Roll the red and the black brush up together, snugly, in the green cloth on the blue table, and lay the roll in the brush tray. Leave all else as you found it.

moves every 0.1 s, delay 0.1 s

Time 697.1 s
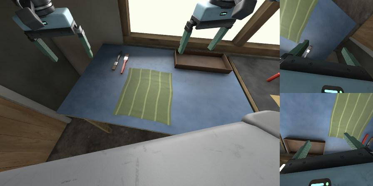C558 R554553331500600500402500481110e617512289 L441555323500600499402500482110e390512267

hold
B501499495
B502496483
B504493466
B505490451
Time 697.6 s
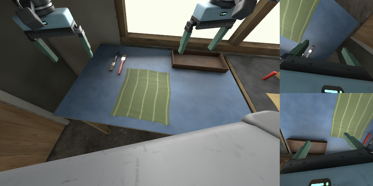C558 R554553331500600500402500482110e615512291 L441555323500600499402500482110e389512265

B506488440
B507486435
B507486434
B507487439
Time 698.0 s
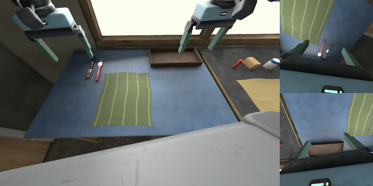C558 R554553331500600500402500482110e614512292 L441555323500600499402500482110e388512263

B506489447
B504492460
B502495476
hold
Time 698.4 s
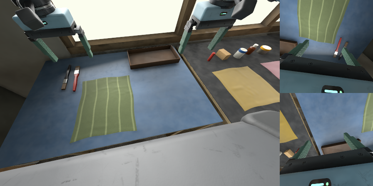C558 R554553331499600500402499481110e615512290 L441555322500600499402500482110e389512265

hold
hold
hold
hold
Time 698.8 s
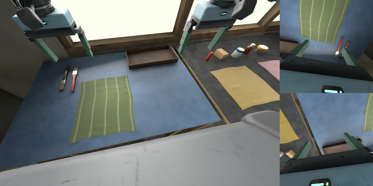C558 R554553331500600500402500481110e617512289 L441555323500600499402500482110e390512267

hold
hold
R497502514508497501460 L497500513506500500460
R493505530516493502460 L494500529514499501460
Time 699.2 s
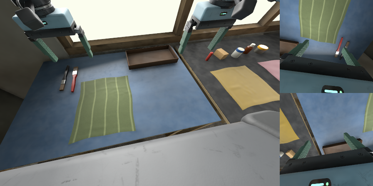C558 R553553332499600501402500481110e617512289 L441555323500600500402500482110e390512267

R489504544525489503460 L489498546523499502460
R485500553532485503460e503506500 L486494560530500503460e497502498
R482493554534481502460e503505499 L484487566534502505468e497501498
R481486550535480500467e503507500 L484479566536504507500e497503498
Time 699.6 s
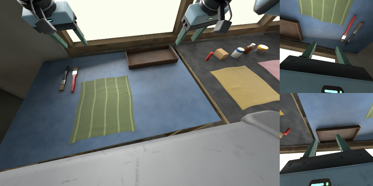C558 R548554352492592539407507464055e617514290 L436554345497593537402503482058e389513267

R480481542535479498500e504508500 L486470561537507508500e496505498
R477477534534478496500e504508499 L489464555536510510500e495505498
R474473525533477494500e504507499 L493460547535513513500e495506498
R473473518532476493500e504508499 L498459539533514515500e495507498
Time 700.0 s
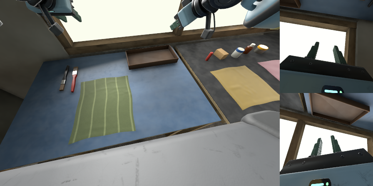C558 R539545369477563574423535447030e618517290 L430540371494560580400496495048e388514266

R471472509532476492500e504508499 L504458529531516517500
R470473501532476491500 L510461521529518519500
R469476492531476489500 L516467513527520521500
R469478486530477488500 L521472507525521523500
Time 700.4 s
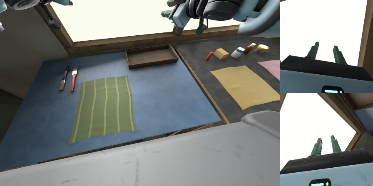C558 R526533372453529584451570448030e619520290 L433523383507519598406468513048e386517266

R469483480530477488500 L525481500522521524500
R469487474530477487500 L528490494519521526500
R471493468529477486500 L528502490516521528500
R473498463529477485500 L527512486513521529500
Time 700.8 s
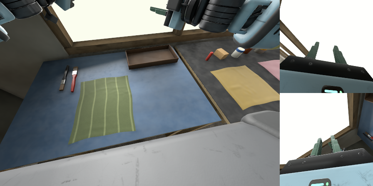C558 R512526362429505570482595475030e620524290 L445516382537497593432430524048e385522266

R476504461528477485500 L524523484510521531500
R478510458528477485500 L520531483508520532500
R482516457528478484500 L514540482505519532500
R485522456528478483500 L507547482503518533500
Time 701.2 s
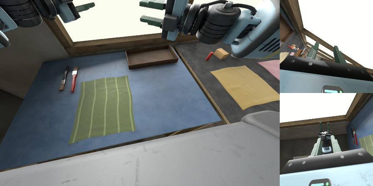C558 R502529344409500542508598517030e621528290 L454528375563509577481405526048e384520264

R489527456527477483500 L498552482501516534500
R494533458527477483500 L490557482498515535500
R500538460527478482500 L479559483496513536500e508481499
R504541462527478481500 L470558484495511536500e507487501
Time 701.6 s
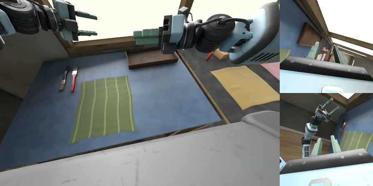C558 R498542325402514512519578560030e622528289 L452552366567544560537410524048e386512264

R509545466526478480500 L461555485494509535500e504493500
R514548471526478480500e500494499 L454551486493507534500e503497501
R520549476525478480500 L448545486492505534500e502499501
R524549481525479479500 L444538486492503534500e500502501
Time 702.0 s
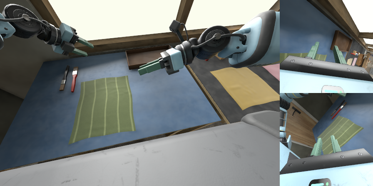C558 R502562311410543491511542590030e622525289 L433576360541578547580444523048e388509264

R527545487524480479500 L442529487492502532500e499504501
R528541493521482480500 L444522487492500529500e499505502
R525534497517485483500e498497501 L454515490494499523500e497506500
R520525499513488486500e499502501 L468509493496500516500e497506501
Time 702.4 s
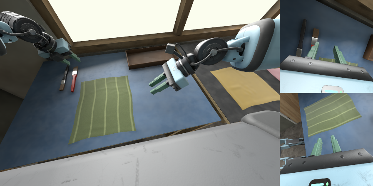C558 R514581306431571487490508599030e622521288 L408587354502593536596488525048e388510264

R512514500508494492500 L484504497497500509500e500503501
hold
R500500500 L500500500
hold
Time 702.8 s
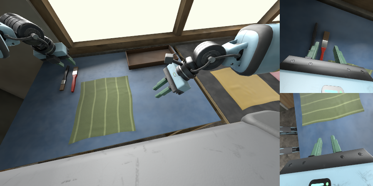C558 R518587305439579490483500599030e621521288 L402589352491594533597500525048e387512264

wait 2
L500509500e497508500
L499518500e494518501
L497525500e494520501
L497525500e495521502
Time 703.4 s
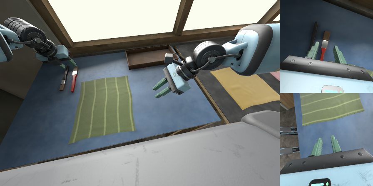C558 R518587305439579490483500599030e621521289 L402593352491594533597500525048e386516265

L498521500
L499517500
L500512501
L501512500
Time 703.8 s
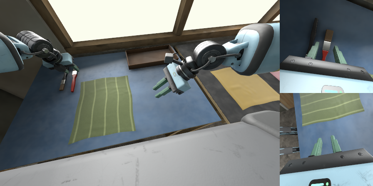C558 R518586305439579490483500599030e621521288 L401602352491594533597500525048e385523266

Re500499500 L500507500e498507500
hold
hold
hold
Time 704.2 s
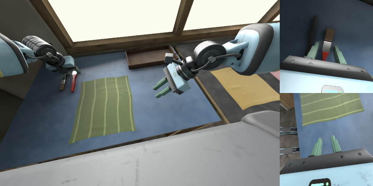C558 R518587305439579490483500599030e621521288 L401605352491594533597500525048e384525266

L500499500500500500460
L500500500500500500460
L500500500500500500460
hold
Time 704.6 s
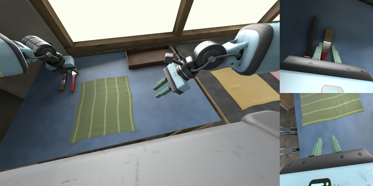C558 R518587305439579490483500599030e621521288 L401605352491594533597500525025e384525266

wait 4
L501498500
L502490498
L506480495
L516471488500502500500
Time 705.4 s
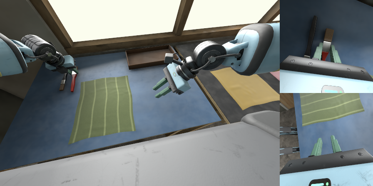C558 R518587305439579490483500599030e621521288 L401603352491594533597500525025e384524265

L527467480500506500500
L534475475500516500500
L537488473500525500500
L537496474500530500500e492496489
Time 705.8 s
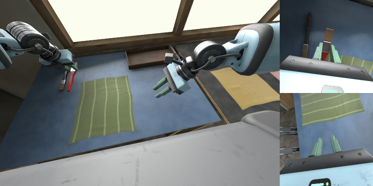C558 R518587305439579490483500599030e621521289 L412591344495594534599500513025e381517260

L536499475499531500500e494498492
L536500475499531500500e494501493
L535501475500532500500e496503496
L534501474500532500500e497502497
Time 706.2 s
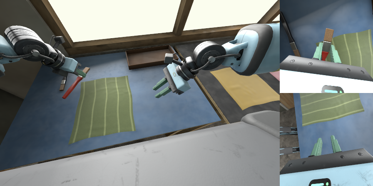C558 R518587305439579490483500599030e621521289 L428590333511594532594500467025e378516256

L535500474500531500500
L535500474500531500500
L535500473499531500500
L534500473499531500500
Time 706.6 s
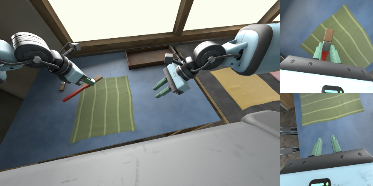C558 R518587305439579490483500599030e621521289 L443590321525594524568501427025e377518256

L534501472500531500500e508502510
L537506471500527500500e511500513
L538511470500522500500
L531514475500513500500
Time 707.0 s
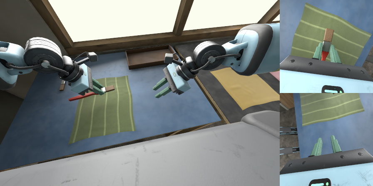C558 R518587305439579490483500599030e621521289 L459591309533594510529500404025e381518260

L521514483
L511509491499501500500
hold
hold
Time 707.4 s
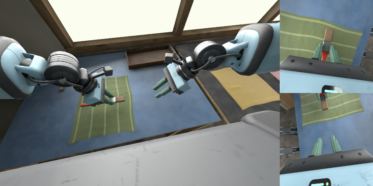C558 R518587305439579490483500599030e621521288 L469596300533594506517500401025e385520265

hold
hold
L498506493
L497513486
L497515486
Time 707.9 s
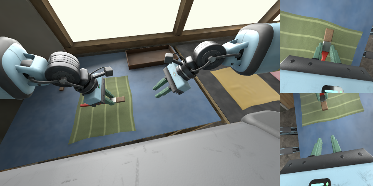C558 R518587305439579490483500599030e621521288 L468597299533594505517500402025e385520265

L498513490
L499512495
L500511498e501503502
L500507499e500500501
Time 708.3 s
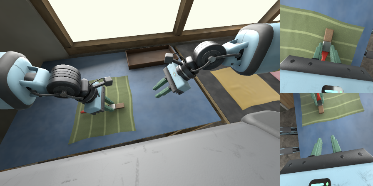C558 R518587305439579490483500599030e621521288 L468603295533594506517500401025e383523264

hold
hold
hold
L500501500500500500518
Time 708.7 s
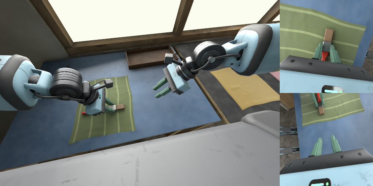C558 R518587305439579490483500599030e621521289 L468605295534594506517500402025e383524265

hold
hold
hold
R499500500
hold
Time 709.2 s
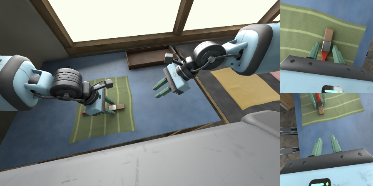C558 R518587305439579490483500599030e621521289 L467605295534594506517500402043e383524265

L500494500
L500485500
R499500500 L496475503500497500500
L488465507500493500500
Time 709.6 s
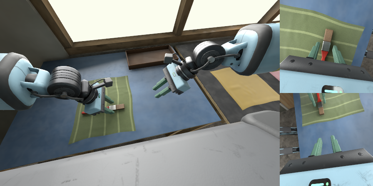C558 R518587305439579490483500599030e621521289 L468602295534594506517500402043e383522264

L476468513500486500500e486482478
L462482521500477500500
R499500500 L453494527500471500500
L449498529500469500500
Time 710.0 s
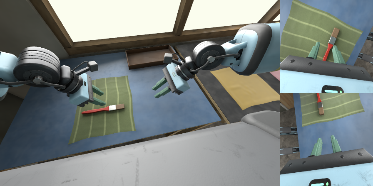C558 R518587305439579490483500599030e621521289 L457590301532594513538500408043e377516255

R499500500 L449499529500469500500
L450500528500469500500
L450499527500469500500e490510487
R499500500 L449499527500470500500e493509491
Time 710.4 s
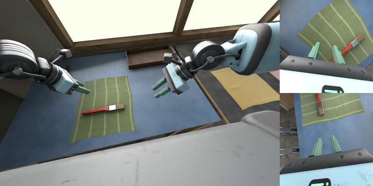C558 R517587305439579490483500599030e621521289 L435590313522594526577500436043e371519246

L448500527500470500500e496504494
R499500500 L449500526500469500500e499501498
L450499526501469500500e501498501
L450498526501470501500
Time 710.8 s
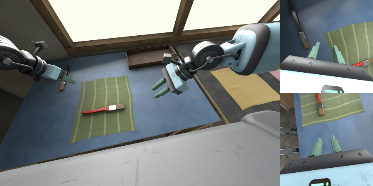C558 R517587305439579490483500599030e620521289 L412589325508594533597499478043e368521243

L455498523500474501500
R499500500 L466500517500480500500
R499500500 L480500510500488500500
L492500504500495500500
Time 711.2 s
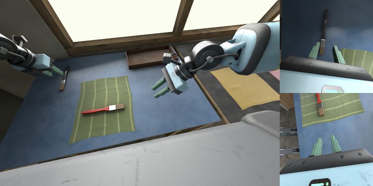C558 R517587305439579490483500599030e620521289 L393589335495594534599500517043e370521246

hold
hold
L500509499
L500518498
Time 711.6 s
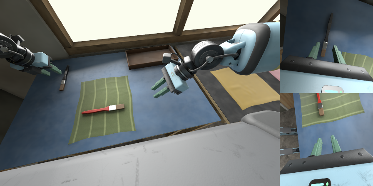C558 R516586305439579490483500599030e620521290 L391589336493594533598500521043e370521247

L500524497
L500525498500501500500
L500522498e501505503
L500516499
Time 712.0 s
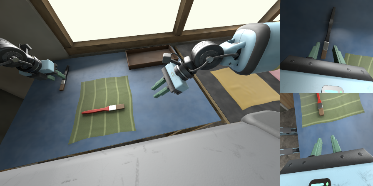C558 R517587305439579490483500599030e620521290 L391599335493594533598500521043e370525247

L501512500
L500511500
L500507500
hold
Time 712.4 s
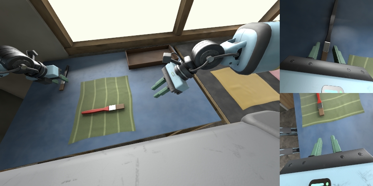C558 R517586305439579490483500599030e620520289 L391604334493594533598500520043e370526248

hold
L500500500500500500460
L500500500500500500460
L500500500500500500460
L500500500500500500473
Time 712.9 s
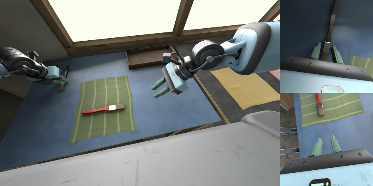C558 R517586305439579490483500599030e620520289 L391605334493594533598500520027e370527248

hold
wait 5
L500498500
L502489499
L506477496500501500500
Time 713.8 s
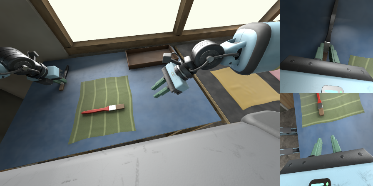C558 R517586305439579490483500599030e620520289 L391605334493594533598500520019e370527248

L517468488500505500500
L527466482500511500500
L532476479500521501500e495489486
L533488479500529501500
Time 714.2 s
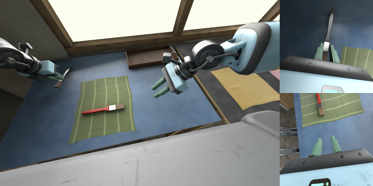C558 R517586305439579490483500599030e620520290 L398592330496594534599500512020e368522244

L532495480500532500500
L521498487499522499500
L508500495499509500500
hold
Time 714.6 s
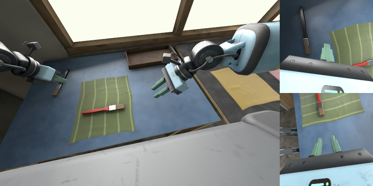C558 R517587305439579490483500599030e620521290 L411589322510594533596500472000e366522240

hold
L489500502500495500540
L477500505500490500540
L463500508500485500538
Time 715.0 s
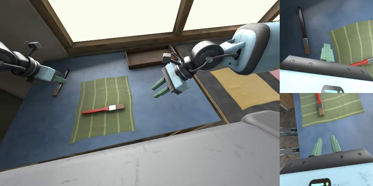C558 R516587305439579490483500599030e620521290 L409589322509594533596500473005e366522239

L455499510500481500500
L460499508501483499500
L472500505501487500500e499499497
L485500503500493500500
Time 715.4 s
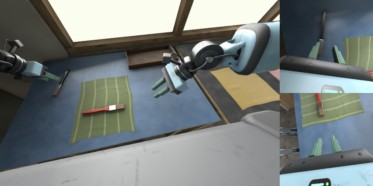C558 R517587305439579490483500599030e620521290 L392589326501594534600500497043e365524236

hold
hold
hold
L501509500
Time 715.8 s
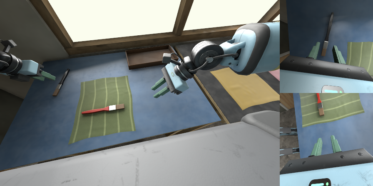C558 R517587305439579490483500599030e620521290 L389589327499594534600500503043e365523236

L501519500
L500525500
L500525500500501500500
L501521500
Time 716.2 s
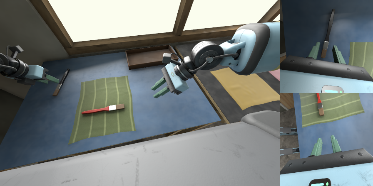C558 R517587305439579490483500599030e620521290 L389596327499594534600500503043e365526237

L500516500
L500513500
L500511500
L500506500
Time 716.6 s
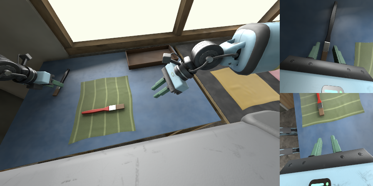C558 R516587305439579490483500599030e620521290 L389604326499594534600500502043e365529239

hold
hold
L500500500500500500460
L500500500500500500460
L500500500500500500460
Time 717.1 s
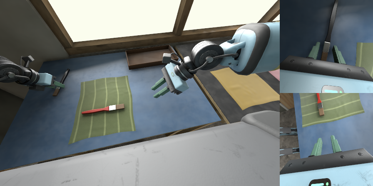C558 R516587305439579490483500599030e620521290 L389605326499594534600500502042e365529239

L500500500500500500473
hold
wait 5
L500499500
L501490499e501494498
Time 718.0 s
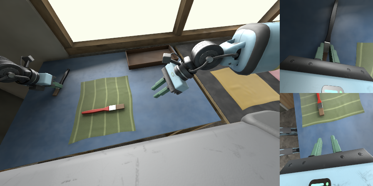C558 R516587305439579490483500599030e620521290 L389605326499594534600500502019e365529239

L505480497e500489496
L515470492500503500500
L526467487500508500500
L533473485500517501500
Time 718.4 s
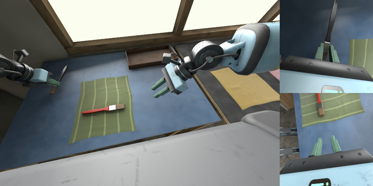C558 R517587305439579490483500599030e620521290 L394595324501594535600500499019e365526237

L535486484500525501500
L534494484499529500500
L534497484499530500500e500497499
L533498484500530500500
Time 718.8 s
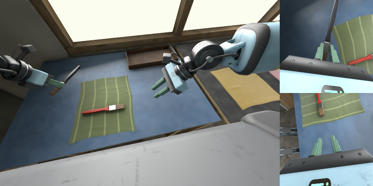C558 R517586305439579490483500599030e620521290 L409589317513594531592501462019e364524234

L533497484500530500500
L533498483500530500500
L532498483500530500500
L532498483499530500500e505496511
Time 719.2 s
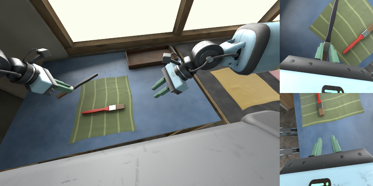C558 R517587305439579490483500599030e620521290 L423588309525594523565501424019e364524235

L533499482499530500500
L536503481500528500500
L536509481500524500500
L530513484500515500500
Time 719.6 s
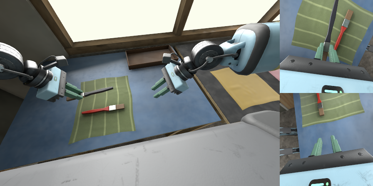C558 R516587305439579490483500599030e620521290 L438589301533594509527500404019e367523241

L521514489500506500500
L511508495
L503502498500500499500
L500500500
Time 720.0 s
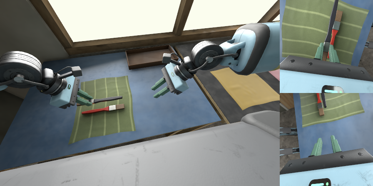C558 R516587305439579490483500599030e620521290 L446593297533594506518500402019e370524247

hold
hold
hold
L501506491e499498497
L501513484
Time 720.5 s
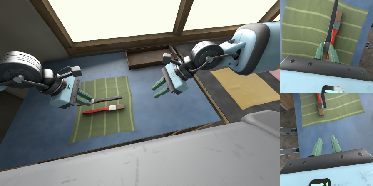C558 R516587305439579490483500599030e620521290 L446593297534594506518500402019e369524246

L501514484
L501513489
L500513495
L500512498
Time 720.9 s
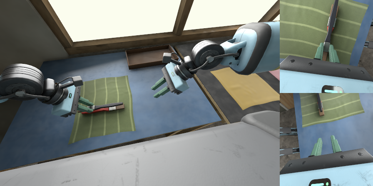C558 R517586305439579490483500599030e620520290 L447598291534594506518500402019e368526244

L500507499
hold
hold
hold
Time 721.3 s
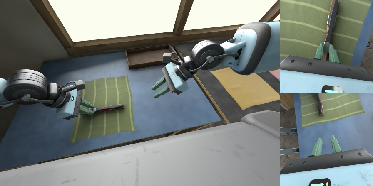C558 R517586305439579490483500599030e620520290 L447601290534594506518500402019e368527244

L500501500500500501511
hold
hold
hold
hold
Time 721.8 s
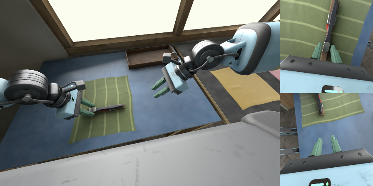C558 R517586305439579490483500599030e620520290 L447602290533594506518500402030e368527245

hold
L500497500
L500492500
L500486500
L500480500
R496501495500500499500 L499477495500503499500
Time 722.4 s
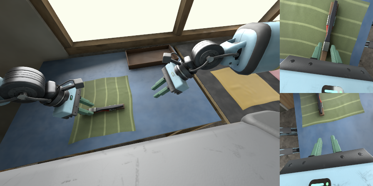C558 R517586305439579490483500599030e620520289 L447598290533594507518500402030e368526244

R487503487501500497500e486496510 L498477486499508498500
R476505477501500494500e475491518 L496484477499514497500
R467507468501500492500 L495496472500518497500
R462508463502500490500e443481528 L495505469499519497500
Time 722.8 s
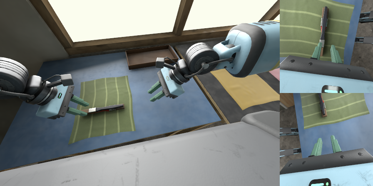C558 R511588300443582490483500599030e614519294 L446589285536593502506500400030e365524238

R460508461502500490500e435487527 L495508468499520496500
R460508460502500490500 L495509469499520496500
R460507460502501490500 L494509470499519497500
R465506466502501492500 L495507474499516497500
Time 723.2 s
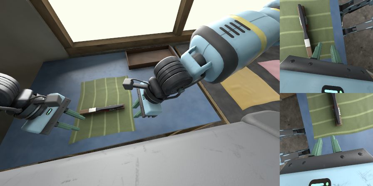C558 R494592283457590492482500598030e585512305 L443592271540591489476499403030e362529230

R473505473501500494500e445494500 L496505481500512497500
R484503483500500496500e466495498 L499503489500507499500
R494501493 L500501495
hold
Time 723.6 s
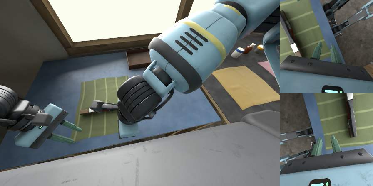C558 R482594271466594494483500598030e561508307 L442594262541589482458500409030e360532225

hold
hold
R501510501 L499510501e501499503
R501519502 L500519501
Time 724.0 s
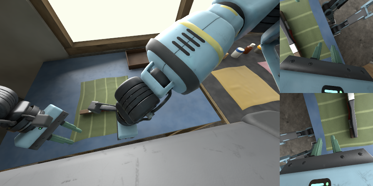C558 R481594271466594494483500598030e561509307 L442594262541589481458500409030e360532225

R501519502 L500519501
R501516501 L500516500
R501513500 L500513500
R501510500 L500511500
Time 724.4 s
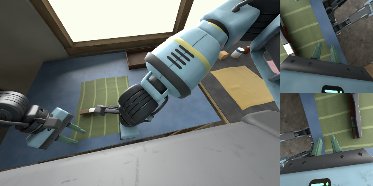C558 R482602272466594494483500598030e559514309 L442602262541589481458500409030e361533227

R501509500 L500509500
R500508500e496502500 L500507500
Re498499500 L499506500
hold
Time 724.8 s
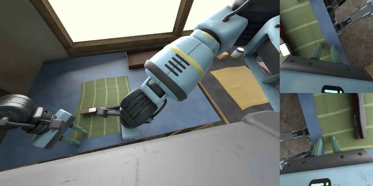C558 R482605272466594494483500598030e558516309 L442605262541589481458500409030e361534228

hold
R500504500
R500504500500500499497 L499506500500500500497
R500503501 L499504500
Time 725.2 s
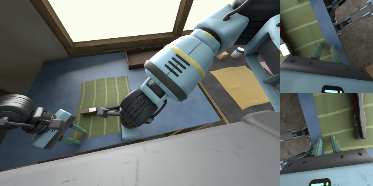C558 R482605272466594495483499598029e558516309 L442605263541589481458500409028e361535228

R500503501499500499497 L500503500500500500497
R500503501499500500497 L500502501
R500503501499500500497 L500502501500500501497
R500503502499500500497 L501503502
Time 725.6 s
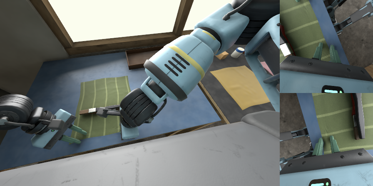C558 R482605272466594495483499598022e558516309 L442605262541589481458500409022e361535228

R500503502499500499497 L501502502500500500497
R500503502499500499497 L500502502
R500503502500500500497 L500502502500500500497
R500503502500501500497 L501502503
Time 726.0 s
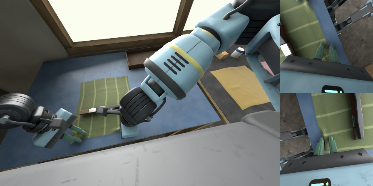C558 R482605273466594494482499598016e559516309 L442605263541589481458500409016e361534229

R500503502499501499497 L501502503500500500497
R500503502499500499497
R500503502500500500497 L501502502500500500497
R500503502500500500500 L501502502
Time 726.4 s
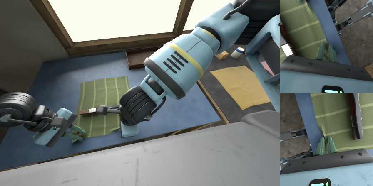C558 R481605274466594495483499598009e559516309 L442605264541589481458500409011e361534230

R500503502499500500497 L501502502500500500497
L501502503
R500503502500500499497 L501502502500500500497
hold
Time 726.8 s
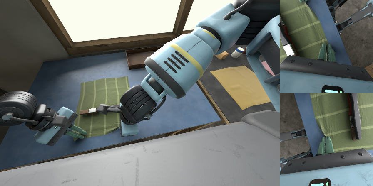C558 R481605274465594494483500598002e559516309 L443605265541589481458500409002e362534231

hold
R500503501500500500507 L500503501
hold
L500502501500500500507
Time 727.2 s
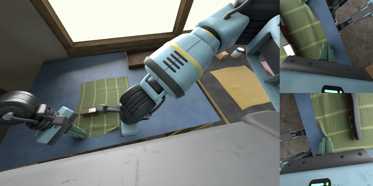C558 R481605275466594494482499598002e559516309 L443605265541589481458500409002e362534231

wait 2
R500495506496500499490 L497494505497496502490
R499486511493500498500 L495485511494492505500
R497480515491500498500 L495480516492489506500
R496478517490500498500e509500499 L494479518491487506500e506484514
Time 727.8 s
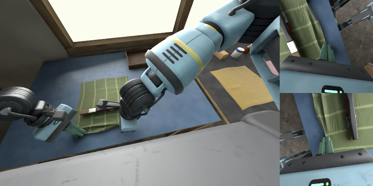C558 R481602277467594489482505598002e562515309 L442602267539589479464494407001e362533232

R495479521488500498500e515510503 L494480523490485507500e509483518
R496482525488501498500 L494483527489484507500e511486522
R496488527487500498500 L494488529488484506500e511491522
R495493527487500498500 L494493529489484505500e512494522
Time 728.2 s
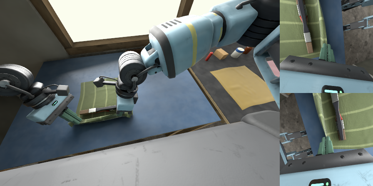C558 R479593286470592474483522596002e568519310 L439594277535590474486477404001e366527240

R495501526488500497500 L495500528489485503500e512499522
R496506525489500497500 L495506526489487501500e511504521
R496511521491500498500 L496512521490490499500e510505518
R497515515493500499500e494511500 L497515515492493499500e508507515
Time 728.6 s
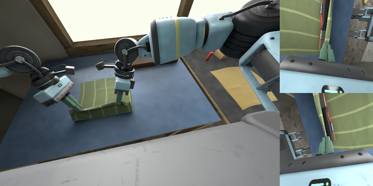C558 R477592298473586457484540590002e566528312 L437593289538586466509460409001e371526249

R498516509495500499500e492518501 L498516509494496500500
R499515505496500499500e494520501 L499516505497498500500
R500516502e497514500 L499516502498499500500
R500514501499500500500e497508500 L500513501498499500500
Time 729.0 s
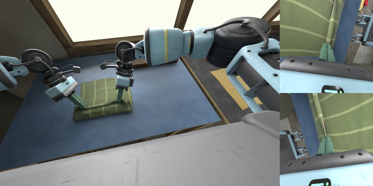C558 R476599302474582449485549586002e563536312 L436600294541582461515451414001e374529255

R500509500 L500508500
L499503500500500500500
R500499500
L500500499
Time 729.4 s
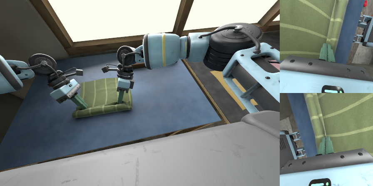C558 R476603303474581448485550586002e562538312 L436603294542581460515450415001e375531256

hold
hold
R500500500499500499511 L500500500500500500512
hold
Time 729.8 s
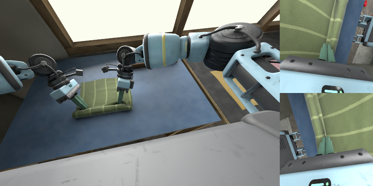C558 R476603303474582448485550586002e562538312 L436603294542581460515450415001e375531256

R500500500500500500500
hold
L500500501
R500498504 L499498505
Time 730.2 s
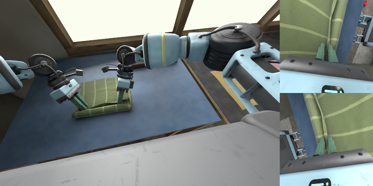C558 R476603303474581448485550585013e562538312 L436603294542581460515450415013e375531256

R500495508501501501500 L498494508502499499500
R501488507505502505500 L496487505507498497500
R504481503509503509500 L495481501511497495500
R506479500509503510500 L495479497512497494500
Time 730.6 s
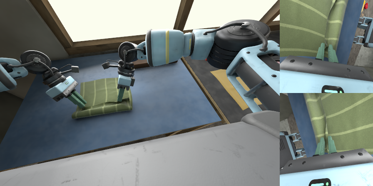C558 R477599305469583453484545588013e564537312 L435599296545583466516456412013e373530254

R505482498508503509500 L495482497511497495500
R503490499505502505500 L497490498506498497500
R501496500
L500500501
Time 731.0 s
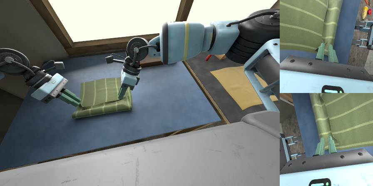C558 R479593305459583463484534593013e575531312 L433593295551583479517466407013e367529243

hold
R501501499500500502540 L500500499501500499540
R504501496504501509540 L497500495507498493540
R508501493508503517540 L494500490513497487540
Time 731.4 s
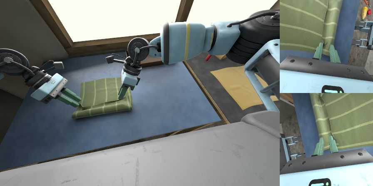C558 R479593304457582463483532593025e575532311 L433593295553583480516468407030e367529243

R511500491510504522540 L491500487518497483540
R512500490511504525531 L491500486519497481500
R510503491510503526500e544520484 L492503487518497480500
R508507491508503524500 L494507489516497480500
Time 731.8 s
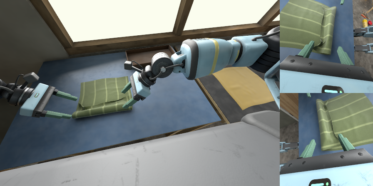C558 R483593301429567479481511598078e594537307 L430593290574567504515489402078e359537222

R504512494504502520500 L497513494511497483500
R500517496501501515500 L500518498507499487500
R497519500499501511500 L502519500504500490500
R496517500499500509500 L503517500502500491500
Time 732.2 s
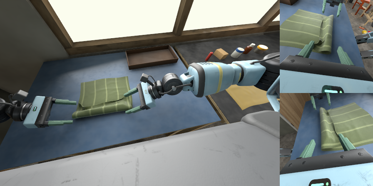C558 R485599298413547485483500598078e606550301 L429600287587547515517500402078e358542212

R498510500499500505500 L502510500501500495500
L501504500
hold
L500500500
R500500500500500500460 L500500500500500500460
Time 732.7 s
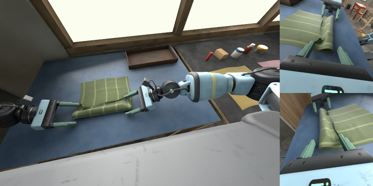C558 R484603298410541484483500599078e607561297 L430603287590541516518500402078e359545214

R501500499500500500460 L502500499500500500460
R501500498500500500460 L503500497500500500460
R500500498500500500460 L502500497500500500460
R500500499500500500490 L500500499500500500460
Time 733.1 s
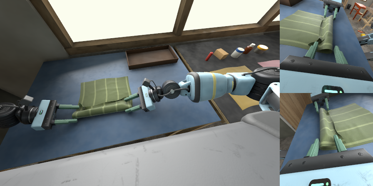C558 R484603298410541484483500599041e607561297 L430603287590541516518500402046e359545214

R500500499500500500490 L500500500500501500490
R500500500500500500490 L500500500500501500491
R500500500500500500472 L500500500500500500495
hold
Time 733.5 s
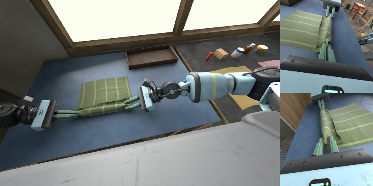C558 R484603298410541485483500599014e607560297 L430603286590541515517500401004e359545214

hold
hold
hold
hold
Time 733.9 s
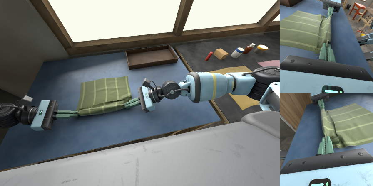C558 R484603298410541485483500599002e607560297 L430603287590541516517500401002e359545214

R500500502490505497500 L500501501489495499500e500496504
R499499504479510494500 L499500503478490499500
R499498505471514491500 L499500505470486498500
R499498506467517490500 L499500505465483497500
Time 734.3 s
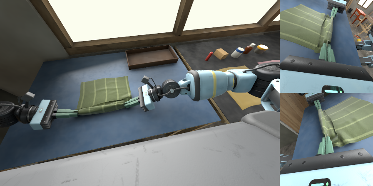C558 R484602299411543485493522597002e606558299 L430602288589543516527479406002e358543215

R499498506466519490500e489469512 L499498506463482498500
R499498506465519489500e487469511 L500498506464481498500
R500499507466519489500e487471509 L499498506464480497500
R500499506466520490500 L498498506464479497500
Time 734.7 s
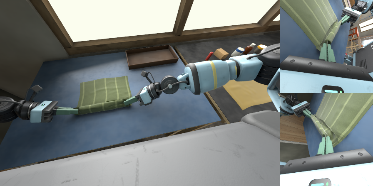C558 R483601301414548485525566571002e602545303 L430602290586548515547434441002e359541217

R499499506466521490500 L498499506465479498500
R500500506467521489500 L499499506465479498500
R500501506467521489500 L499500505465478497500
R500500506467522490500 L498499505466477497500
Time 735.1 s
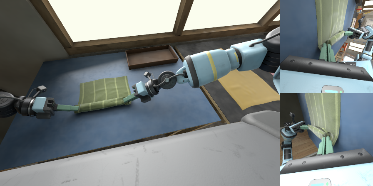C558 R483601304417553486551584518002e596535306 L430601293583554514554416500002e359539220

R500500506468523490500 L498499506466477498500
R500500506468523490500 L498500506466477498500e501498505
R500500506468524491500 L497500506467476496500e501499505
R500500506468524493500 L496500506467475495500e501499504
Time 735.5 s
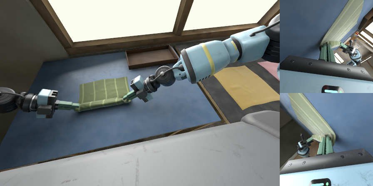C558 R482601306419558486558571459002e591527307 L430601295580558513541429558002e360537223

R501499507468524494500 L496498506467475495500e501499504
R502498507467524494500 L496499506467476494500e501497505
R502499506467524494500 L496499506467476494500e501499504
R501499506468524494500 L495499505467475494500
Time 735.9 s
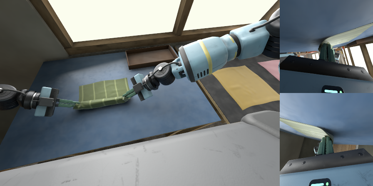C558 R482600308419557486539533414002e588524308 L429601298581557513508467594002e360536225

R501498507468524494500 L495499505467475494500
R502499507467524494500 L496499506467476494500e501499504
R502499507467523494500 L496499506467477494500e501501504
R501499506467523495500 L496500505467477493500
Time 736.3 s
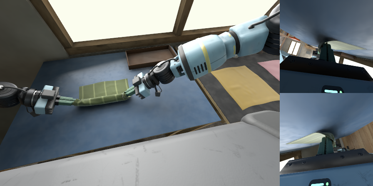C558 R482600311419557486505483402002e586522308 L429600300581557514472517595002e361536227

R500500506467523496500 L496500506467476492500
R500501506467523497500 L497501506467477491500
R500501506466522497500 L498501506467478491500
R500501505466521497500 L498501505467478491500
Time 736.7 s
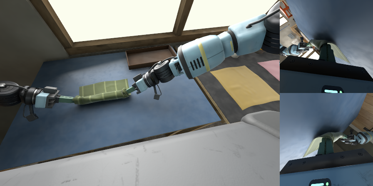C558 R481600314417554486472438427002e585521308 L428601303583554514449562560002e361535230

R499501505466521497500 L498501505466478491500
R499501505466520497500 L498501506467479491500
R500501505470517497500 L498501505471482492500
R500500504476514498500 L499500504476486493500
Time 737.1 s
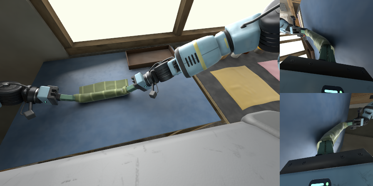C558 R481601316415550485454414478002e582521309 L427601305585550515448586505002e362534233

R500500502486508499500 L499500502486492496500
hold
R500500500 L500500500
R500500500500500500500
R500500500500500500511 L500500500500500500511
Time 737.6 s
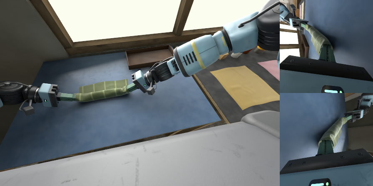C558 R481601317414548485451413498002e580520309 L427601306586549515453587485002e363533235

hold
hold
hold
hold
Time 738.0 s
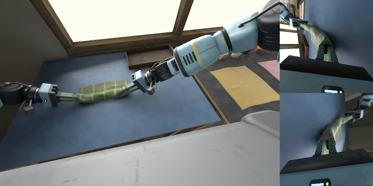C558 R481601317414548485451413498013e580520309 L427601306586549515453587485013e363533235

hold
R501500500
R504500501 L496499499
R508499501e511500498 L491498498
R514496502501499500500e516502497 L486497497501501500500
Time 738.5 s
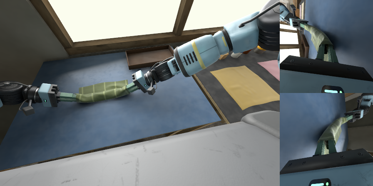C558 R482601317414548485451413498013e581520309 L426601306586549515453587485013e363533234

R519494503503498501500e518497495 L482494497503502500500
R521490504506497500500e518491493 L480490497506503502500
R520487503509495499500e517489492 L480487495509506504500
R513483499517490498500e514483491 L485483494515510507500
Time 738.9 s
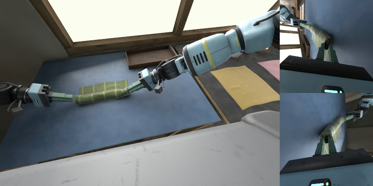C558 R489598318414549485452413493013e589518306 L419598304586549515452587490013e362533230

R505481493525485498500e506481492 L490481490522515511500e494500478
R496484480531480501500 L491484478530520511500e493506466
R491490467534477503500 L488490467533522509500
R490493467530480504500 L489493467529520506500
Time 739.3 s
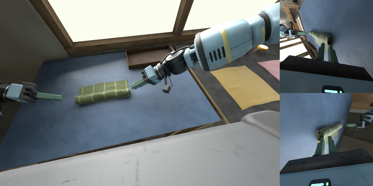C558 R492590314418555486457423453013e593511303 L413591299582556514443576530013e359533220

R492495474523484504500 L492496474523516504500
R496498486512491503500 L496498486513509502500
R498500496504497501500
R500501500
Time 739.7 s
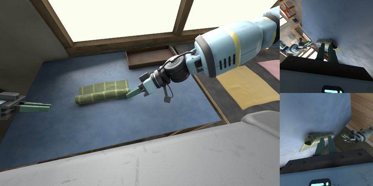C558 R489588303418556486475444421013e595512303 L410589288582556515450556566013e358537206

hold
B501500500
B509496500
L500501500 B521489500
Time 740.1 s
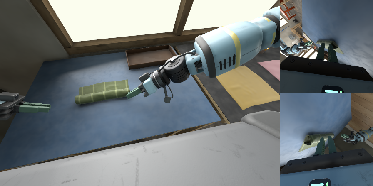C558 R488588303418556486476445420013e595512303 L410588288582556515450556566013e358537206

B532483499
B533483499
B525487499
R499498497500500500500
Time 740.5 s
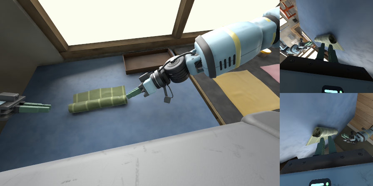C558 R488588303418556486475444421013e595512302 L410589287582556515450556566013e358537205

R499498496
hold
hold
hold
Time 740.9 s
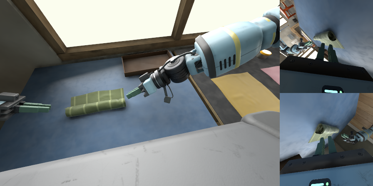C557 R489588303418556486475444421013e595512303 L410589288582556515450556566013e358537207

hold
hold
R499501500510492502540 L501501499510507502540
R498503501521484504540 L502503498522514505540
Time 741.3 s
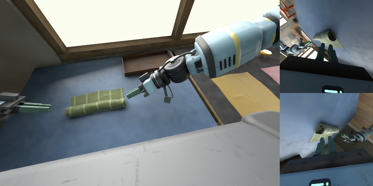C558 R488588303418556486475444421013e595512303 L410589288582556515450556566013e358537206

R498504501530477506540 L502504498532521507540
R498503500538473507540 L501504499538526508540
R499504500541471508529 L500504500541528509529
R500504500541471508500 L500504500542529509500
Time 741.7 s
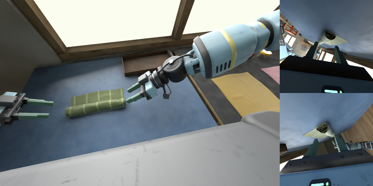C558 R488590303419556484508484402060e595516303 L411590287581556516471515595053e358538205

R501505500541471508500 L500505500542529509500
R500504500541471509500 L500505500542529509500
R500505500541471509500 L500505500541529509500
R500505500542472509500 L500504500541529508500
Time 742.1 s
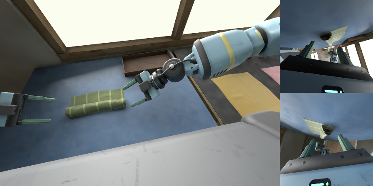C558 R488591303419556484547546425075e598521304 L411592287581556516516453587075e358538205

R500504500542472510500 L500504500542529507500
R500504500541472511500 L500505500543528507500e499499501
R500504500540473512500 L500505500542527506500e500499502
R499504500540474512500 L500504500542526505500e500500502
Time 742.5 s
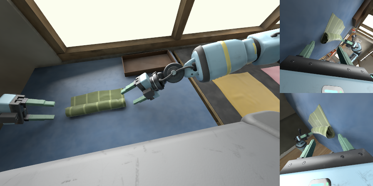C558 R488594303418554484556583492075e601530304 L411594287582554516549417528075e358539206

R499505500540475512500 L500505500542525504500
R499505499540476513500 L501505500542525504500
R496506498541476513500 L504506501543524505500
R493506499542476514500 L508506502545524505500
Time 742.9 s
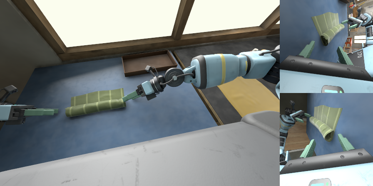C558 R487596303414549484530574560075e606545301 L411596287586549517551426455075e358540207

R490505498543476514500 L510506502545523505500
R489506497543478513500 L511505502544522505500
R487506497534484511500 L512506502535517504500
R486507497521490507500 L514507503523511502500e500500509
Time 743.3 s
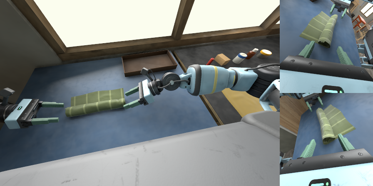C558 R484598302411543483491521597075e606560298 L415599288589543518529478407075e358541210

R484507497511495504500 L516508503511506501500
R484508497504498501500 L516508504504502501500
R489506497 L510506502
L503502500
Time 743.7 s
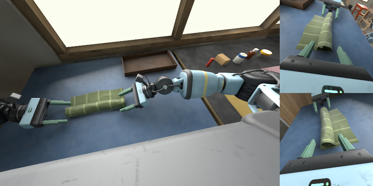C558 R477601301410541483481500598075e600565299 L421602289590541517519500402075e358542214

hold
L500500500
R500500501500500500460 L500500500500500500460
R500500501500500500460 L501500500500499500460
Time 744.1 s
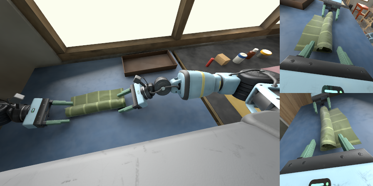C558 R476602301410541482481500598075e599565300 L422603289590541517519500402075e358542214

R500500501500500500460 L501500501500499500460
R500500501500500500460 L500500501500500500460
R500500500499500500490 L500500501500500500490
R500500500499499500490 L500500500500500500490
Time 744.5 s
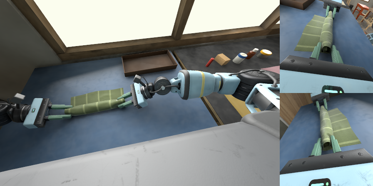C558 R476602301410541482481500598022e599565300 L423603289589541518520500402026e358542214

R500500500500499500491 L500500500500500500491
R500500500500500500493 L500500500500500500490
R500500500500501500495 L500500500500500500495
L500500500500500500494
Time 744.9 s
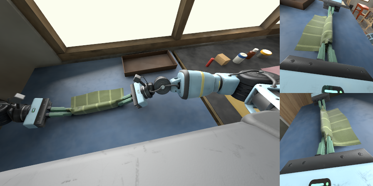C558 R476602301411541482480500598004e599566299 L423603289589541518520500402011e358542214

hold
hold
hold
R500500501490504497500e498491504 L500500502489495499500
R499500503480509493500 L499499504478490498500
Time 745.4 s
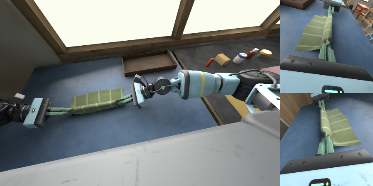C558 R476602301410541482481500598003e599565299 L423602289590541518520500402004e358542214

R499499506473514491500 L499499505471486497500
R499498506468517489500 L499498506467483497500
R499498506466517489500 L499498506465482496500
R498498506467518489500 L498498506465481496500
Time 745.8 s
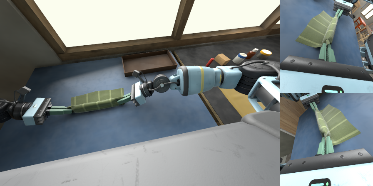C558 R476602303412545483502540592003e597557303 L422602292587545518538461416004e359541216

R499498506467519488500 L499498506465481497500e500492506
R499498506467520488500 L499498506465480497500e501493508
R499499507467521489500 L498499506465479496500e501498506
R499499507468521489500 L498500506466479496500e501497507
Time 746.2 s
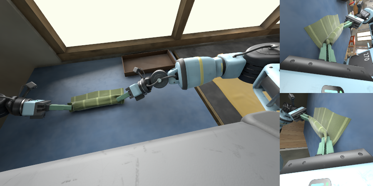C558 R475600306415550483534576556003e593546307 L422601294585550517553424461004e359538218

R499500506468521489500 L499500506466479497500e501499506
R499499506468521489500 L499499506466478497500
R499499506469522490500 L499499506467477497500
R499499506469523490500 L498499506467477497500
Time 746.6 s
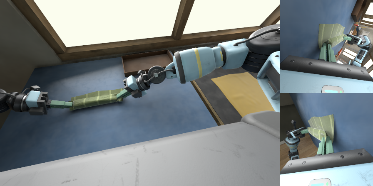C558 R474600309418555483556583500003e588536309 L421601297582555517552417522004e359537221

R499500507469523491500 L498499506467477495500
R499499507469523492500 L498499506468476494500e501499505
R499499506469523493500 L499499506468476493500e501504504
R499500505469523493500 L499499506468477493500
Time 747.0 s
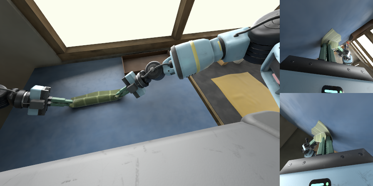C558 R474600311420558484556561444003e583529310 L421601299579559516530439573004e360535223

R499499506468523493500 L499499506468477493500
R499499507468523494500 L498498507468476493500
R499497506469523494500 L498496506469477492500e501500504
R499494506469522494500 L499494506470478492500
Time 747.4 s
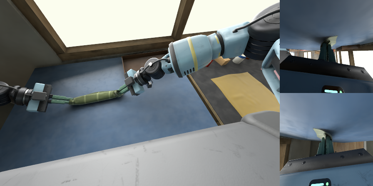C558 R473600314420557484533519407003e581527310 L420600302580558516494481598004e360535226

R499490507470521495500 L499491507470478491500
R501488509470521496500 L501487509470478491500e501498504
R506485513472520497500 L506485513472479492500
R512483518474519497500 L512484518475480492500
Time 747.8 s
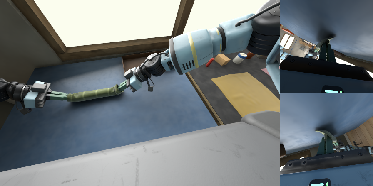C558 R473596317419556483500472404003e580523310 L420596306582555517463528588004e361535228

R517481523476519497500 L517481522477481492500
R520482525477519497500 L521481525477481493500
R522482527479517497500 L523482526479482494500
R524484528482516498500e515489493 L525484527482484494500
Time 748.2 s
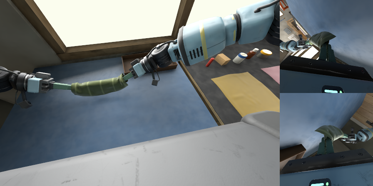C558 R480588327416553487473439426003e584515307 L427588315582553521446561558004e363530235

R527489528486513498500e518499495 L528489528487487496500
R530494529491509498500e516502496 L531494529491490498500
R531497530495506498500e514502496 L532497529494492499500
R530498530496505499500e514506497 L533498529496494499500e522491531
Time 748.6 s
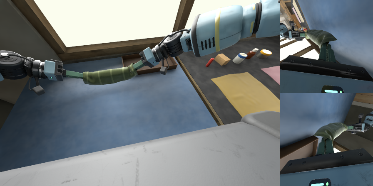C558 R492583339416553492458426448003e591513304 L439583327580554526440574531004e369525247

R531499529497505499500e512507498 L533499529497494500500e524491531
R531501529498505499500e512510498 L534500529497494500500e525493530
R531500529498505498500e510510499 L534499529498495500500
R531500529497505498500e505507500 L533499529498495500500
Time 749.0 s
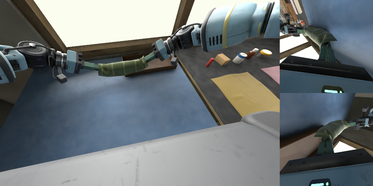C558 R506582352416555496453424455003e597516303 L453583340578555530438576521004e380521260

R530499529497505499500e503508501 L533499529497494499500
R530500529498504499500e503513502 L533499528497494499500
R530500530498504499500e500512502 L534499528497494500500
R531500530497505499500e496511504 L533500529497494500500
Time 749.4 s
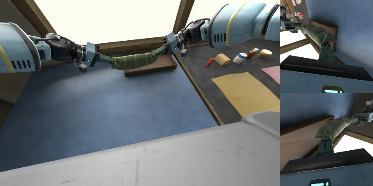C558 R521581365417556500448423463003e599520303 L467582353576556534437577512004e393520272

R530499530497505499500e495514505 L533499529497495500500e542497523
R529500529498505498500e493518506 L532499528497495500500e544498521
R525501525498504499500 L528499525498495500500e540498516
R519500519498503499500 L522500519499496500500e534500513
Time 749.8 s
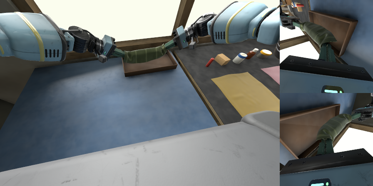C558 R535582378419558504444423470003e597526305 L482582366572558537436577503004e411520282

R509500511 L513500511
hold
L500498500500500500500
hold
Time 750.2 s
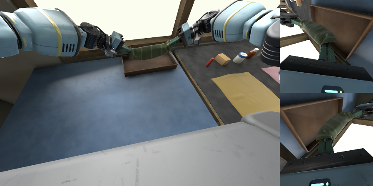C558 R542581384419559505442423474003e593530307 L488582371571559539436577500004e420519285

hold
hold
hold
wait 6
R496509499500500498500 L500510500499500502500
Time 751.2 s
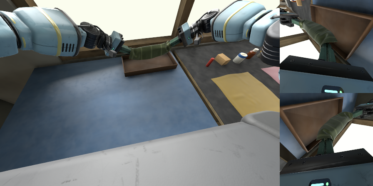C558 R542581384420559505442423474003e594530307 L488582371571559539436577500004e420519285

R496518499500500496500 L500519500498500503500
R496524499500499495500 L501523499497501504500
R497523498500499495500 L501523497497501505500
R497520494500499495500e503505498 L502519494498500505500
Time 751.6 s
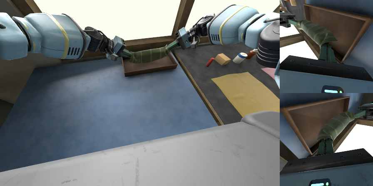C558 R542588384423564505437427474003e592531307 L487589371568564537432574497004e423521286

R498516491500499495500e507501497 L503515491498500505500
R498511491501500496500e509496497 L503511491498501504500
R498510490501500497500e508494498 L503511491498501503500
R498510490500499497500 L503510491498501503500
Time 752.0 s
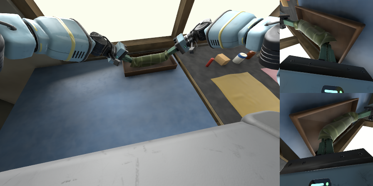C558 R542595381428569505432431474003e595532307 L488596368563569535428569495004e427520287

R498510491500499497500 L503509491498501503500
R497509492500499497500 L503510491498500503500
R497507494500499497500 L503508493498500502500
R496505496 L502504496499501501500
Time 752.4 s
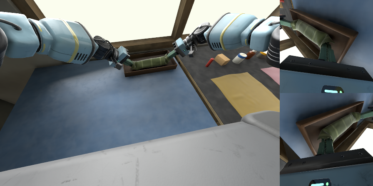C558 R543599377432573504429435475003e597530305 L489600365560573534425565493004e429519287

hold
hold
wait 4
R495500499501499501510 L502501499500501500509
hold
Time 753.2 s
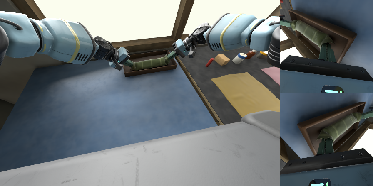C558 R543600377432573504428435475003e597530305 L489600364560573533424565493004e430518287

R497501499500500500500
hold
hold
hold
R500500500 L498500499
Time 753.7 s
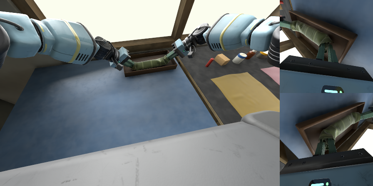C558 R543600377432573504428435474013e597530305 L489601364560573533424565493013e430518287

R502498500 L497498498
R505495500 L496494498
R507493499 L494492497
R509491499 L492491496
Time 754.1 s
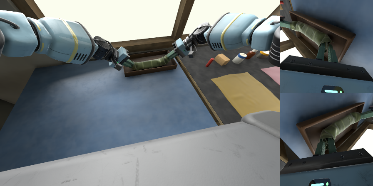C558 R543599376432573504429435474013e598529305 L488599363560573533424565494013e429517286

R512487499 L489487495
R513485499 L488486493
R513486500 L488486494
R510489500 L492490495
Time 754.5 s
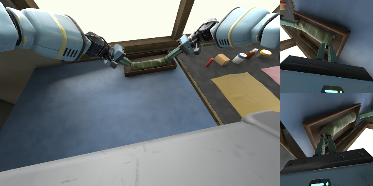C558 R548594376432573504429435474013e601527303 L484594361560573533424565494013e425512284

L496495498
R501499500
hold
hold
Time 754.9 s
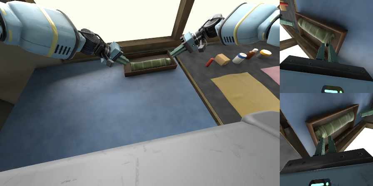C558 R551591376432573504429435474013e603525302 L482591360560573533424565494013e423509283

R505489499500500500540 L496489496500500500540
R511477496501499500540e513492492 L491477491501501500540
R518467489505492500540 L488467483504507502540
R521465481509484500500 L489466475508515504527
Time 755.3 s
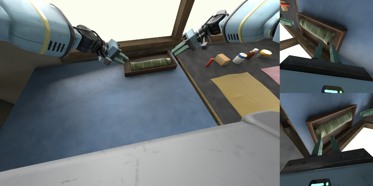C558 R553586375432573504429435473034e605523300 L480586358560573533424565494033e421505280

R520472476512478501500e523496485 L492472471511522505500
R517482474514474501500e522502484 L496481469513526506500
R516487474515473500500e520504486 L498486469514528507500
R515487474515473500500e518504487 L498487469514528507500e480495486
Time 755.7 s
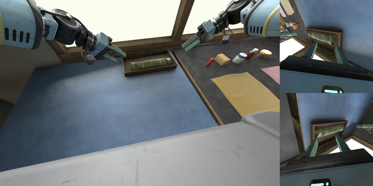C558 R562573365431572496443442442060e615520294 L476574346564572526423558528060e411496272

R514489475514475501500 L498489472513525506500e478501488
R511491480511479501500 L498491477511521505500e478505490
R506494489506488500500 L499494487506512503500
R502498497502496500500
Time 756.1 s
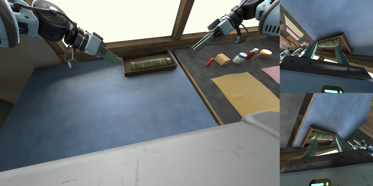C558 R568568355434574487470458414060e622521288 L475569333565574516437542565060e402495267

hold
hold
hold
hold
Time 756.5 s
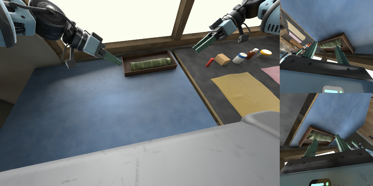C558 R568568354434574486473460413060e622521287 L475569332565575515438540568060e401495266

hold
hold
hold
hold
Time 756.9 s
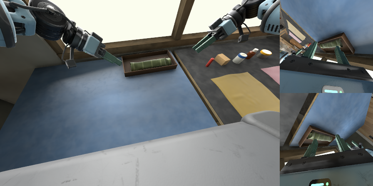C558 R568568354434574486473459413060e622521288 L475569332565575514438541568060e401495266

hold
hold
hold
hold
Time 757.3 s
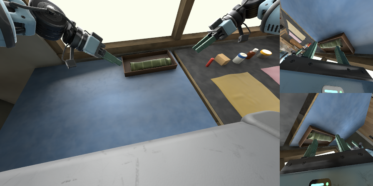C558 R568568354434574486473459413060e622521288 L475569332565575515438541568060e401495266

done
